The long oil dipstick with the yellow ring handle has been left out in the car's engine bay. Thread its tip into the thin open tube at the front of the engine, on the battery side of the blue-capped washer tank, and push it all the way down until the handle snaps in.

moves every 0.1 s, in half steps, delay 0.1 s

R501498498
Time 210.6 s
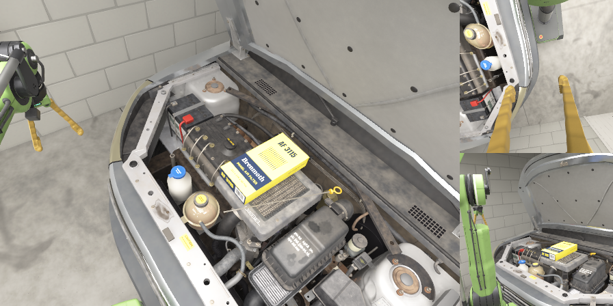C551 R388659384500600500418500442096e416586242

R513500498500498500500
R531502497500496500500
R557506498499492497500
R576510500499490497496
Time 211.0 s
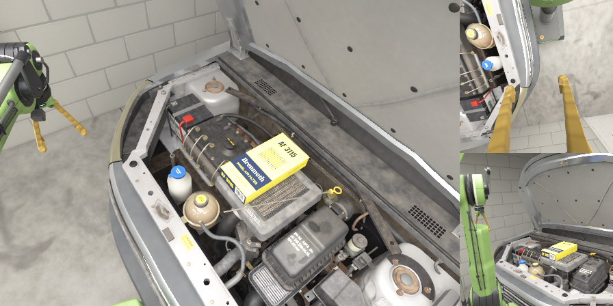C551 R394660384501600499420500440096e416586241

R592512499499486497500
R607514498498484495500
R611514499498484495500
R615516501498484495497
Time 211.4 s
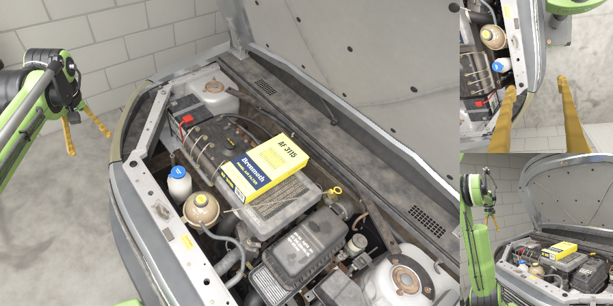C551 R414663385502600499427501432092e414586241

R616516499498484495500
R616516499499484493500
R616516499498484492500
R616514499498484492497
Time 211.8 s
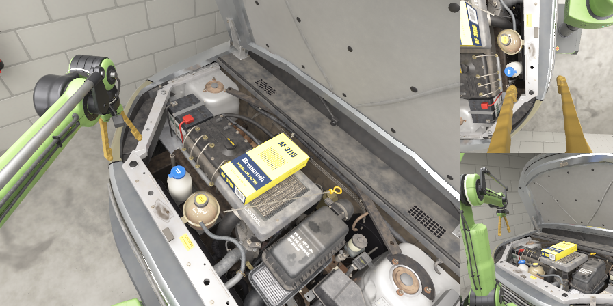C551 R440667385505600498436502423088e412585244

R615514501499484493500
R616516499499484493500
R614516498497484494500
R615516501497482494496
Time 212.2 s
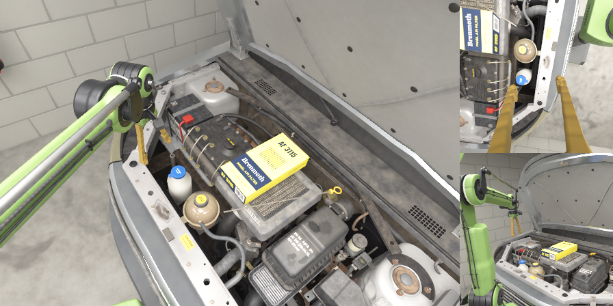C551 R464671385508600498446503416085e413585251

R615516501499482493500
R616516499499484493500
R615516501498484492500
R616518502497484494497
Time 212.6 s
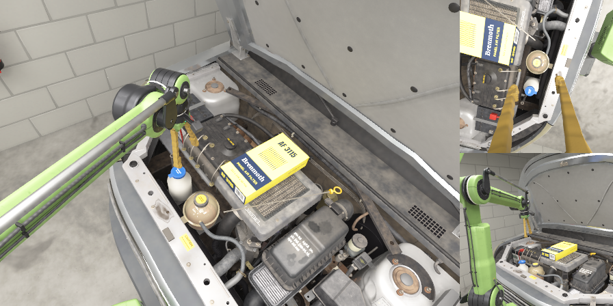C551 R484674386511599498455504411082e417585259

R613516500498484495500
R615516501499484493500
R615516501499482493500
R613516500498482495497
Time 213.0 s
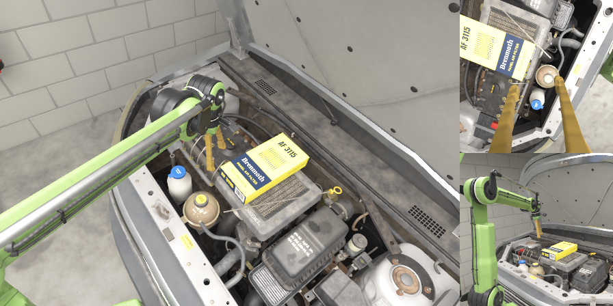C551 R510678386515599499468504405078e424586268

R615516501498484495500
R614518502498484492500
R615518501498484492500
R613516500498484495497
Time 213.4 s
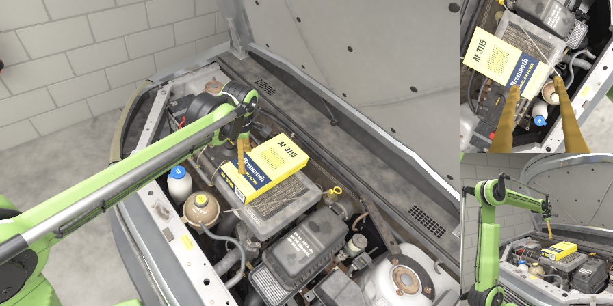C551 R531681387518598500478503403076e434589277

R613516500498484495500
R613516500498484495500
R612518501498482495500
R615518501498482495496
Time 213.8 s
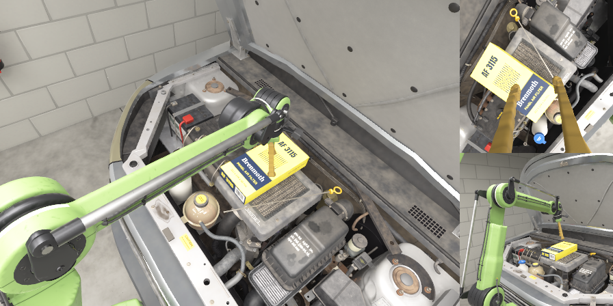C551 R557685387520598501492503400072e446593285

R615516501499484493500
R612516501499484493500
R610516500498484495500
R613516500498484495497
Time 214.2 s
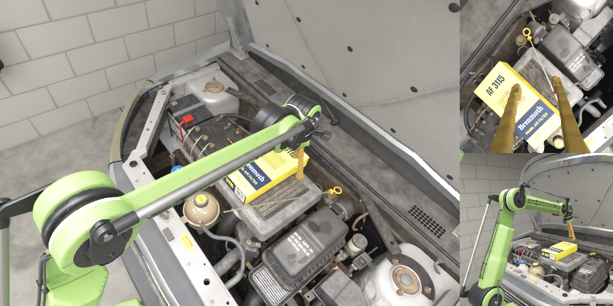C551 R580689388523597502503502400068e460600292

R613516500498484495500
R613516500498484495500
R610522500498484495500
R608532499499484493500
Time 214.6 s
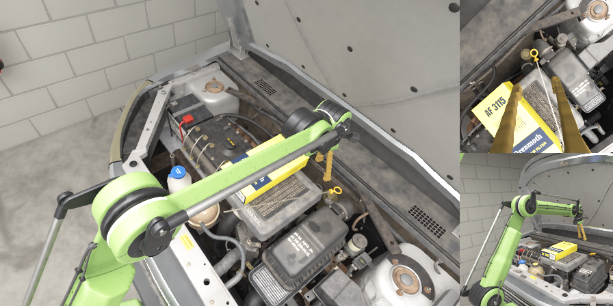C551 R601692388525597504514500401066e475610299

R591550501501488494500
R571574504500492496497
R548584504
R530580503500498500497
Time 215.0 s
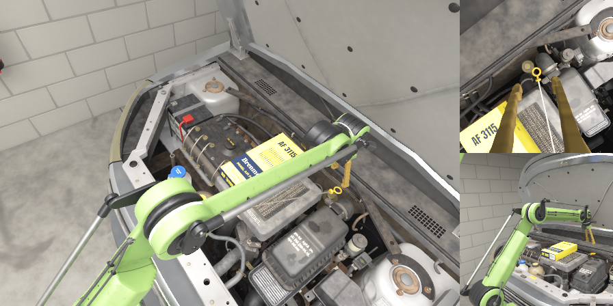C551 R616707389527596505520500402063e487621303

R518562501
R512546500
R505526498
R502510497
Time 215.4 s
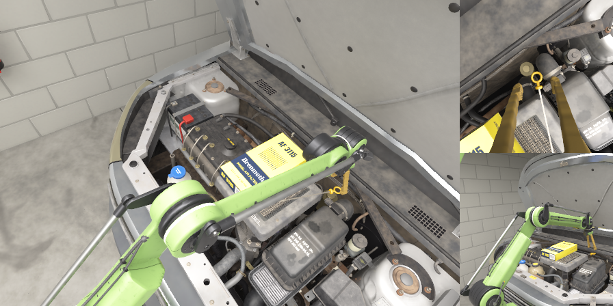C551 R619717390527596506521500402063e490625305

hold
hold
hold
hold
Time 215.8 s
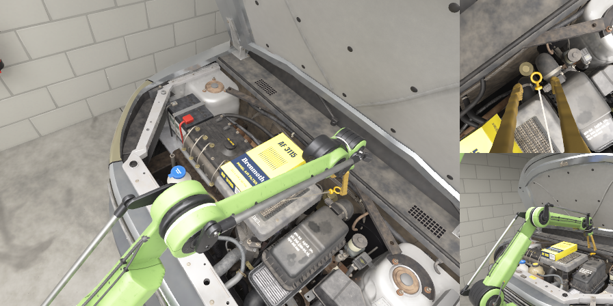C551 R619717389527596505521500402063e491625305

hold
R502498497
hold
R502498497
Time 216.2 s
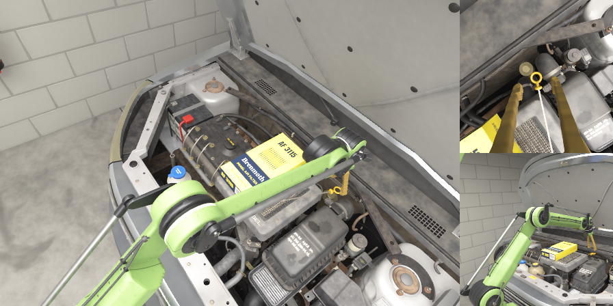C551 R619717389527596505521500402063e491625305

hold
hold
R505512498500500500497
R511526501500500500494
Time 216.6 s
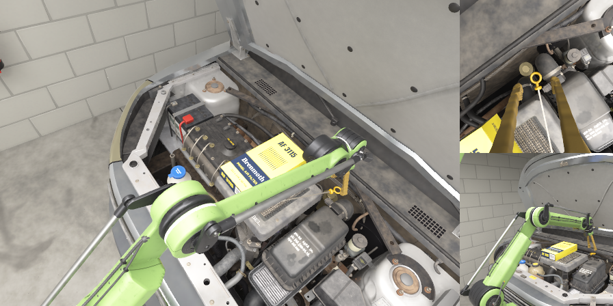C551 R619718389527596505521500402062e491625305

R517538503
R517542503500498500495
R517544503
R517542503500498500497
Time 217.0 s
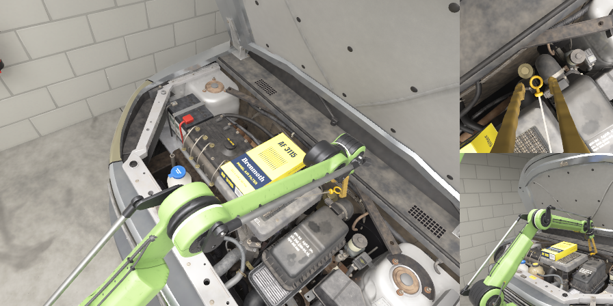C551 R623728390527596506521500402051e495630307

R515534502
R511524501
R504512500
hold
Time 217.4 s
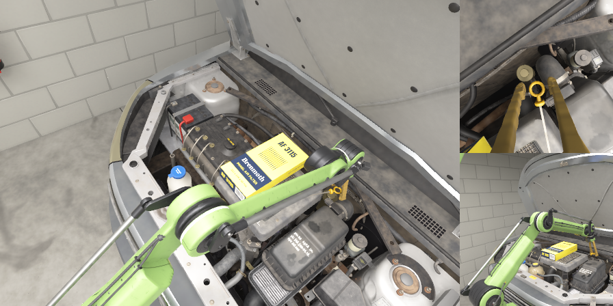C551 R625732391527596506522500402050e497634308

hold
R501500498500500500468
hold
hold
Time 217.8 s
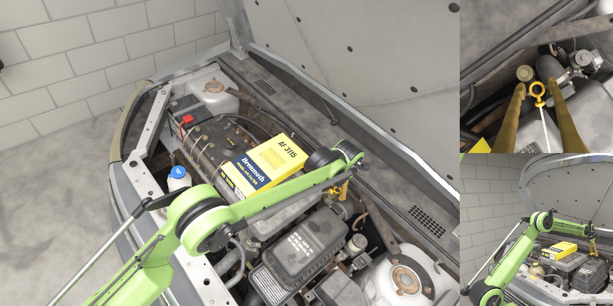C551 R624732391527596506522500402046e497633308

hold
hold
hold
hold
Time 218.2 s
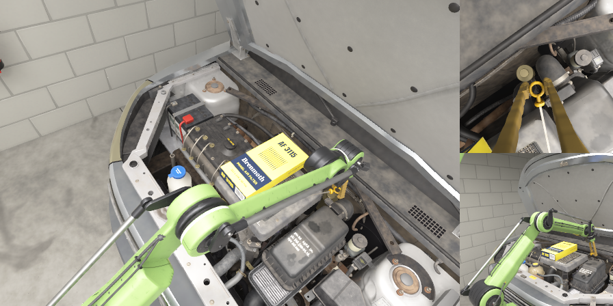C551 R624732391527596506522500402030e497633308

hold
hold
hold
R501482498502500497500
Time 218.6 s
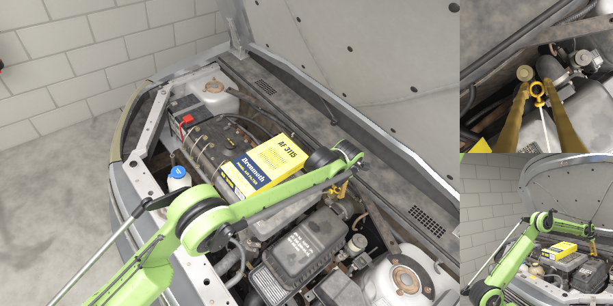C551 R624732391527596506522500402030e497633308

R501464498502500492500
R499442497503500486500
R501432498504500484500
R499414497505500480500
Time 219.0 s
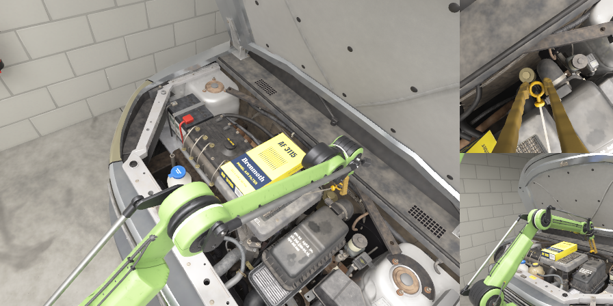C551 R624722391535593508522500402030e492627306

R498400496505500475500
R491390495507500472500
R487386495507500472500
R484388496507500472500
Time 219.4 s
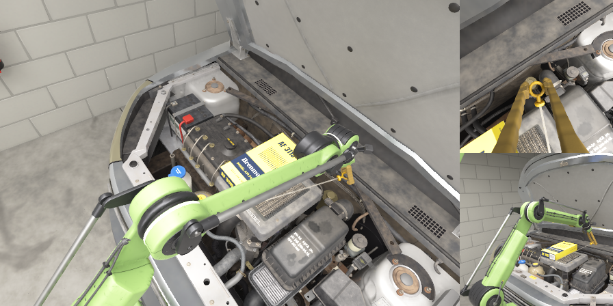C551 R622696390553584512522500402030e480614300

R482388495507500472500
R479388493507500472500
R474390490507500472500
R466394490506500469500
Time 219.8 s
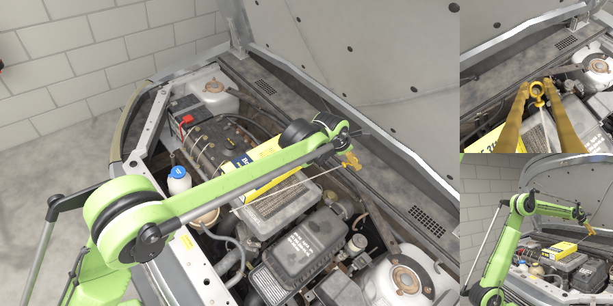C551 R618676389567573515522500402030e466603292

R462394490506500469500
R459394488507500472500
R455396486507500472500
R451400486507500472500
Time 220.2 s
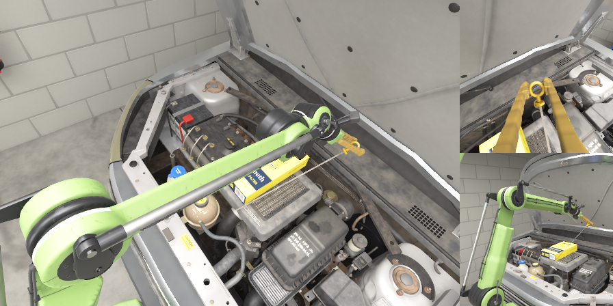C551 R609654387581556518522500402030e451594283

R445402487506500473500
R443404484505500475500
R441406483505500475500
R436410482506500473500
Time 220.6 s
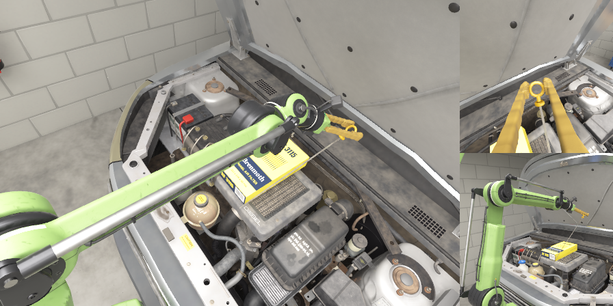C551 R595631384590537521522500403030e436588274

R432414482506500473500
R428416480507500476500
R427418479506500478500
R424424480506500478500
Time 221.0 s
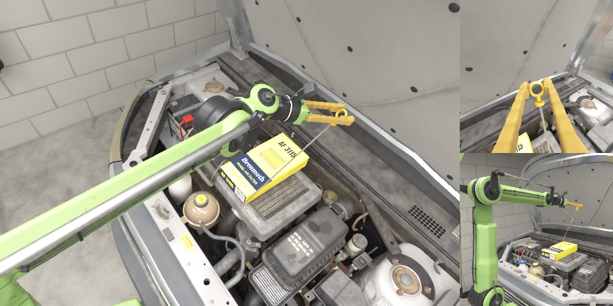C551 R579614380595521522522501403030e423585263

R421428478505500475500
R414432477505500475500
R412436477505500475500
R407442482507500476500
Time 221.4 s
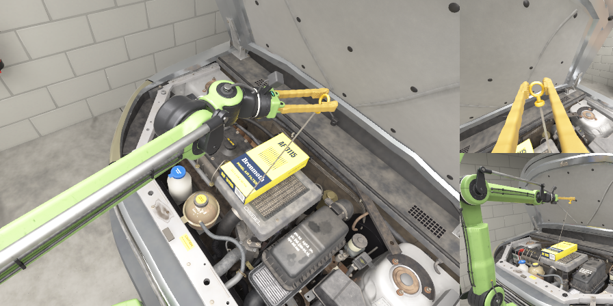C551 R563601376597506523523500403030e411585250

R405450490506500478500
R402462506505500480500
R401472524504500481500
R402484539503500486500
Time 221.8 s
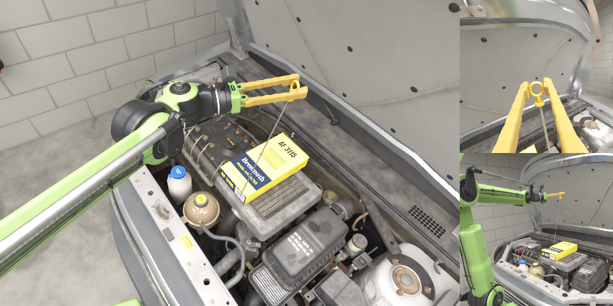C551 R541593378597490523523500403030e405586240

R404490547504500489500
R406494552503498490500
R407498558501498489500
R407504558500500491500
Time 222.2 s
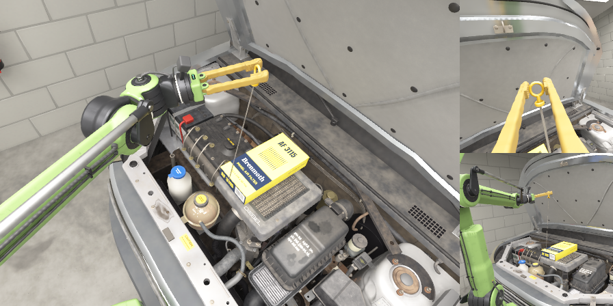C551 R518591390596481523523501403030e408586239

R409508563502500492500
R413512564501498494500
R414514566501498494500
R418520568500498496500
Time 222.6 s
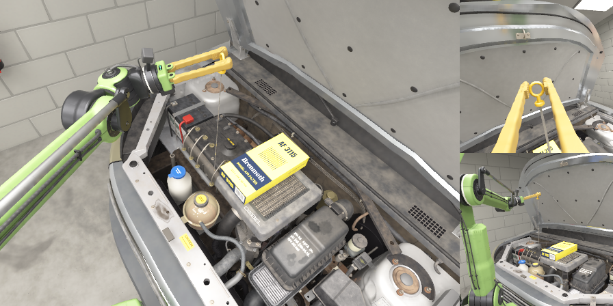C551 R501593401594476523524501403030e413585246

R418526571500500496500
R422534568
R427544569499498497500
R433550570
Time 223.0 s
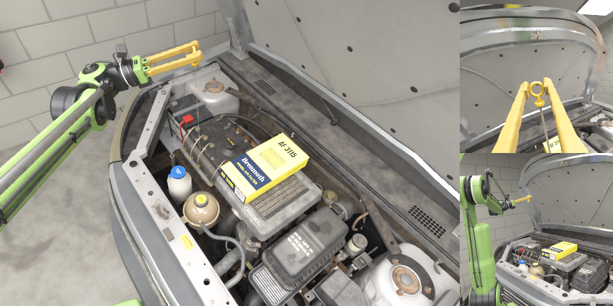C551 R484600416594473523524501403030e415585260

R433554570500498500500
R435558569
R439558567500498500500
R446558563
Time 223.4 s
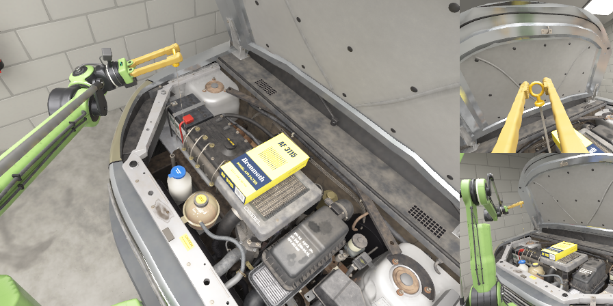C551 R470612430593472524525501403030e414587277

R451556555
R460550546
R469540535
R479528525
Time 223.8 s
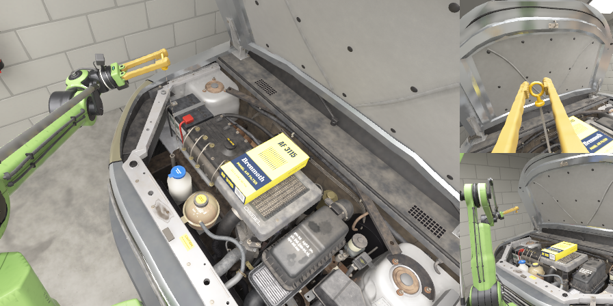C551 R460623441593472524526501403030e412591291

R486518517
R495508509
hold
hold
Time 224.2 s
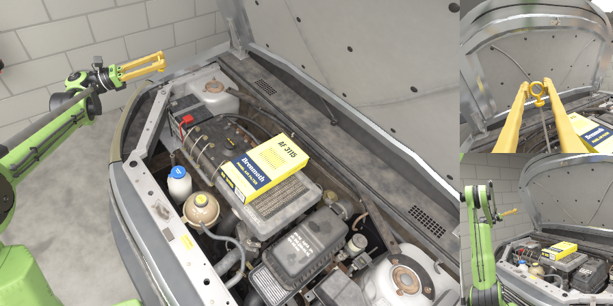C551 R458625444593473525526501403030e411592294

hold
R502498497
hold
R498500496
R495502497
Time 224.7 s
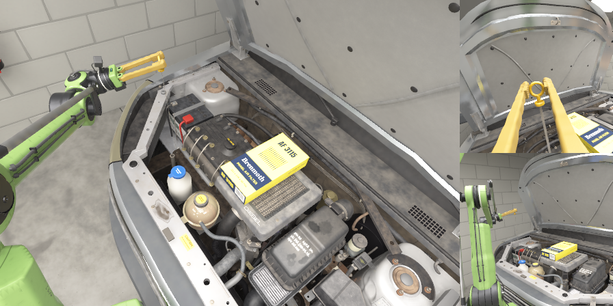C551 R458626443593473525526501403030e411592294

R492504498
R495504497
R493504496
R493502496
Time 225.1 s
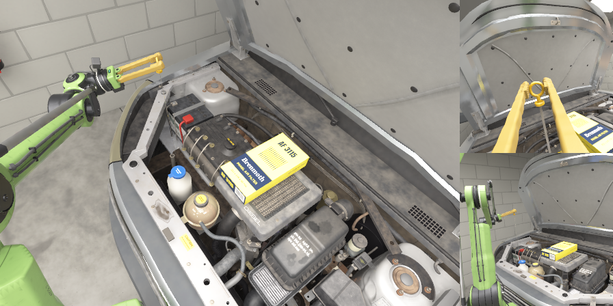C551 R456627443593473525526501403030e410592295

R492502498
R492504498
R492504498
R493504496
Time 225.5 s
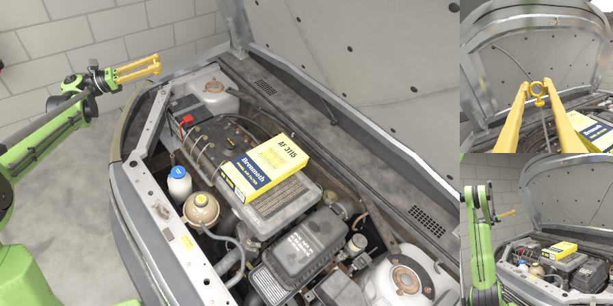C551 R454628443593473525526501403030e410592295

R498504496
R499506497
R501508498
R501510498
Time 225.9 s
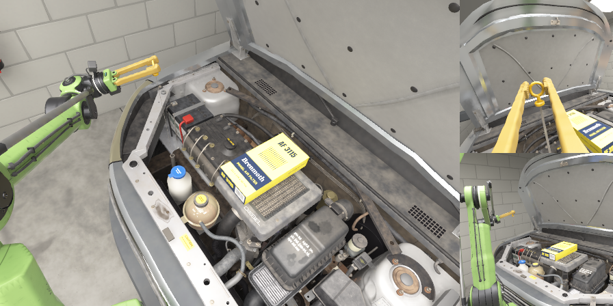C551 R453630443593473525526501403030e409592296

R502508497
R502508497
R502508497
R503510499
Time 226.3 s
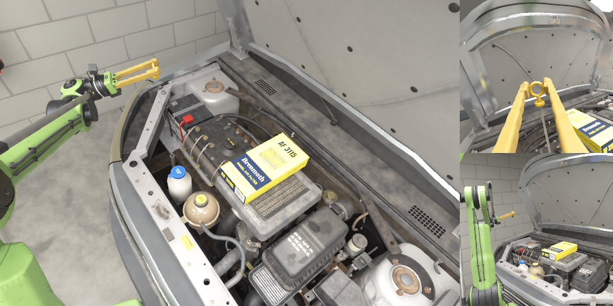C551 R453632443593473525526501403030e409593297

R503510499
R504508498
R502504497
hold
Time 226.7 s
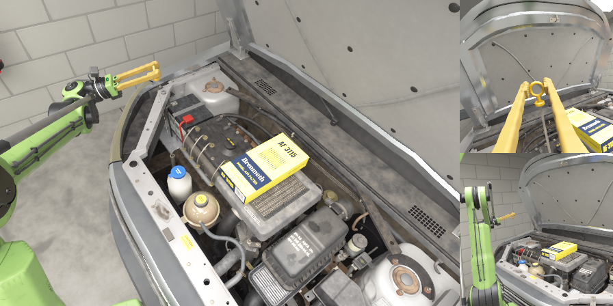C551 R453634443593473525526501403030e409593298

hold
hold
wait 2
R509514500501500503500
R513534501498500508500
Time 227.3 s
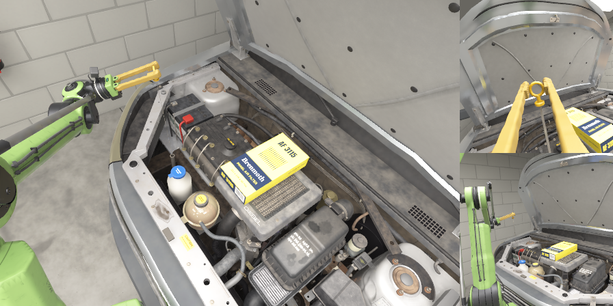C551 R453635443593473525526501403030e409593298

R515552502496500516500
R511558497494500527500
R508564498492500535500
R505566498490500538500
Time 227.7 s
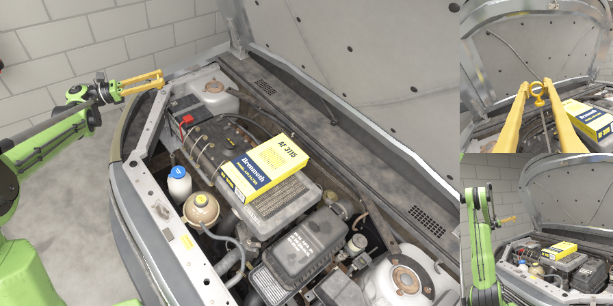C551 R455646443596486525526501403030e409593299

R503568499489498540500
R503568499491498541500
R504568498491500541500
R503570499489500540500
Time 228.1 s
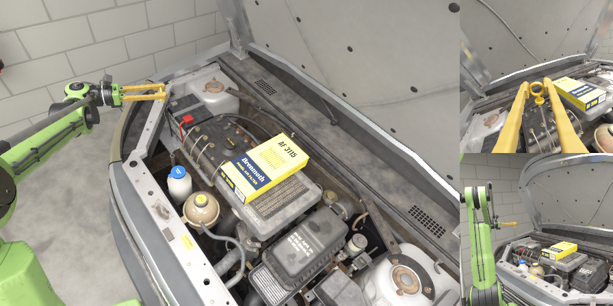C551 R456661443596514526526501403030e410593297

R501568498489500540500
R502568497491498541500
R502568497491498541500
R502566497491500541500
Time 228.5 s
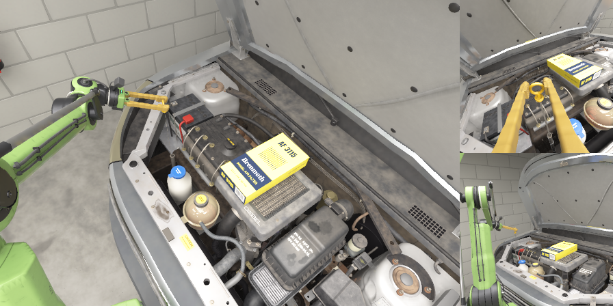C551 R456676443588541524526501403030e411592296

R501568498489500540500
R501568498489500540500
R501566498491498541500
R499566497491498541500
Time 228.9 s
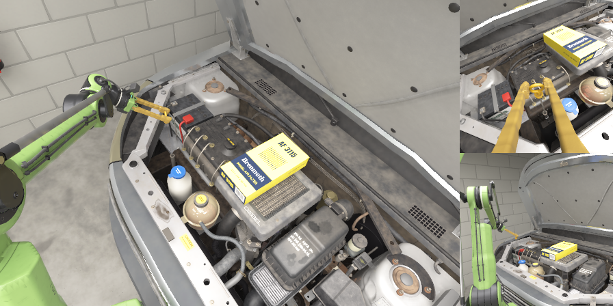C551 R456692443571568519526501403030e414593298

R501566498489500540500
R501566498489500540500
R499566497491500541500
R500564496491500541500
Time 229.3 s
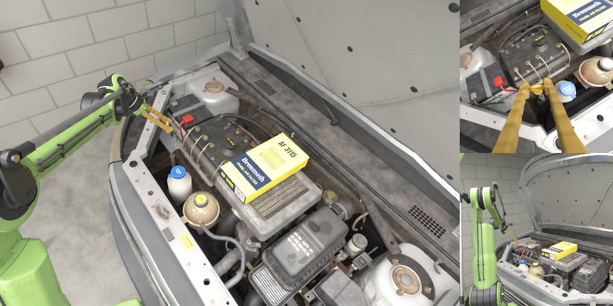C551 R455707443549586514526501403030e418595302

R499566497489498540500
R499566497489498540500
R499564497490500538500
R499560497490500538500
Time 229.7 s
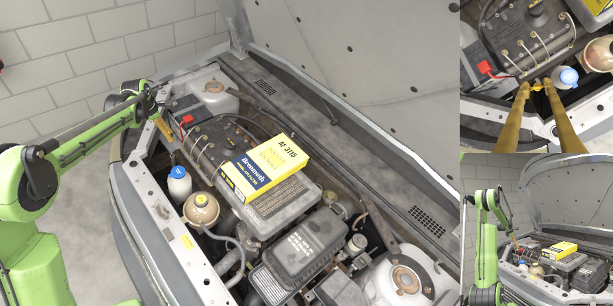C551 R455719443526596508526501404030e423598310

R499556497492500535500
R501546498493500528500
R501532498495500520500
R501520498497500514500
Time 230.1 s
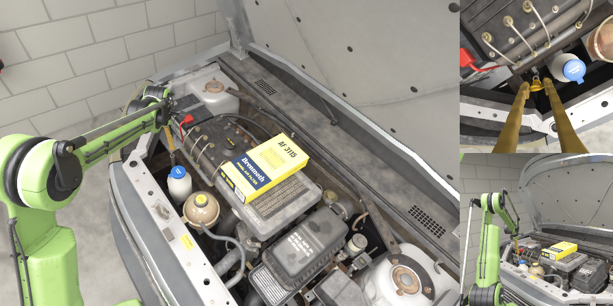C551 R454730443505600502526501403030e428603317

R500508496498500508500
R501502498
hold
hold
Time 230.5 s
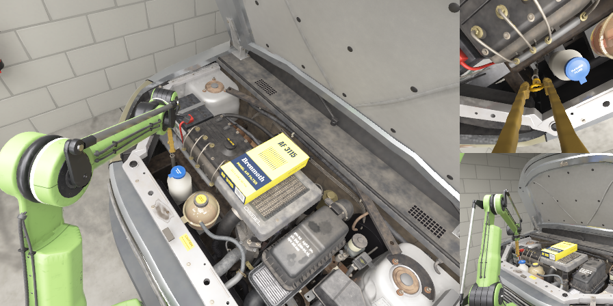C551 R454733443500600501526501403030e429604318

R500512500
R499528502
R499536502
R500532500
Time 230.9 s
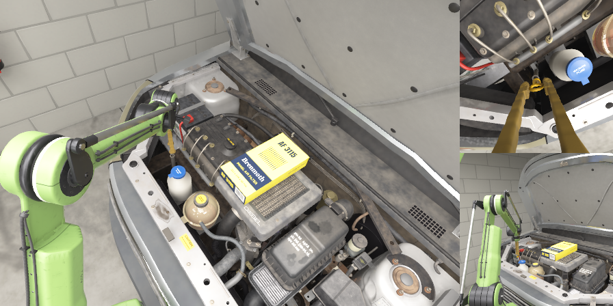C551 R454737443500600501526501403030e430605321

R500524500
R502518501
R501514498
R501514498
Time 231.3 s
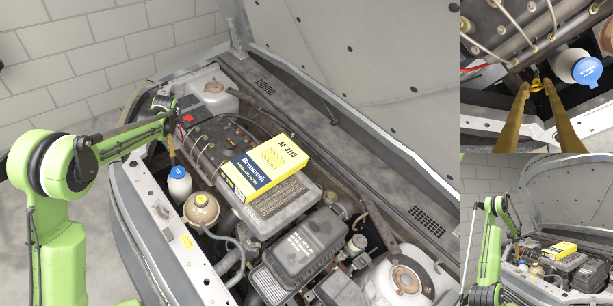C551 R454742443500600501526501403030e430607323

R503512499
R503518499
hold
R504514498
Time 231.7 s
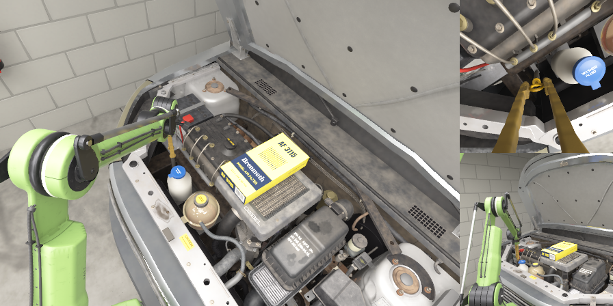C551 R453744444500600501526501403030e430607324

hold
hold
R504510498500500500528
R504508498
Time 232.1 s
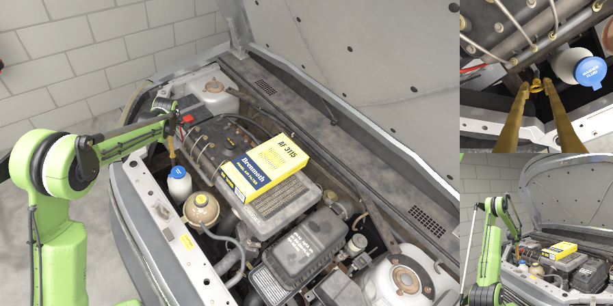C551 R453744444500600501526501403030e430607324

hold
R504506498
hold
R501492498500500500517
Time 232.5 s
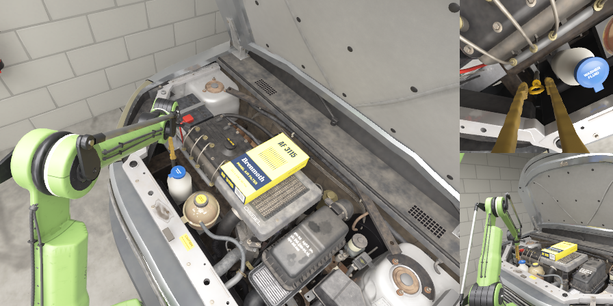C551 R454745443500600501526501403051e431608324

R501480498
R501464498
R502446497
R502432497500500500504
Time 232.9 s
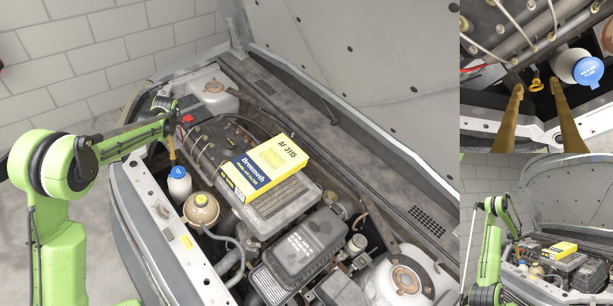C551 R454740443500600501526501403059e430606321

R502420497
R503414499
R503420499
R502432497502500501503
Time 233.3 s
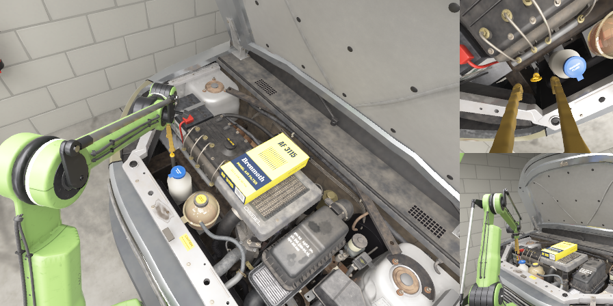C551 R454723443500600500526500403063e428601314

R502452497
R502466497500500500500
R501482498
hold
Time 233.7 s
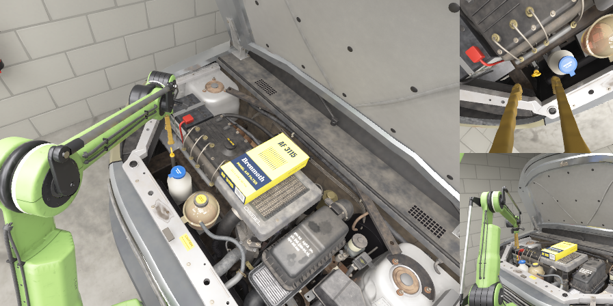C551 R454714443500600501526501403066e428599311

hold
hold
hold
hold
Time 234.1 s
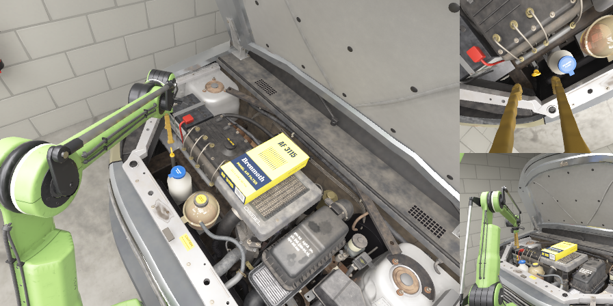C551 R454714443500600501526501403066e428599311

hold
hold
hold
hold
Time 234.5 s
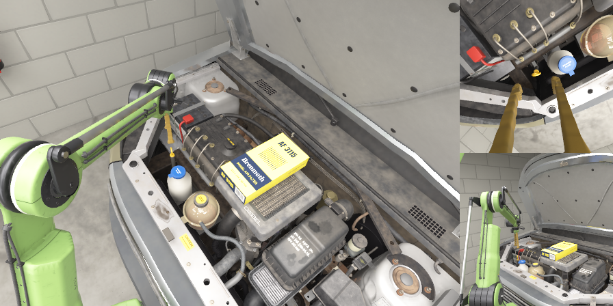C551 R454714443500600501526501403066e428599311

hold
hold
hold
hold
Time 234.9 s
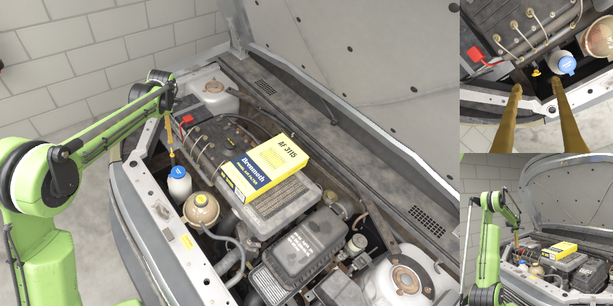C551 R454714443500600501526501403066e428599311

hold
hold
hold
hold
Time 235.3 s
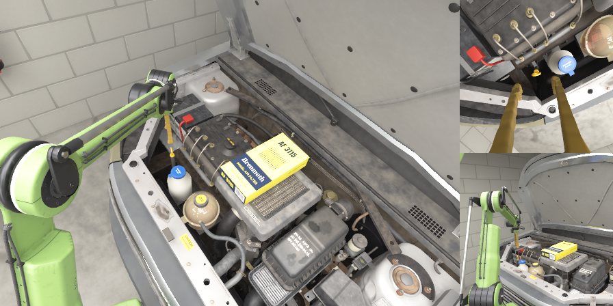C551 R454714443500600501526501403066e428599311

done
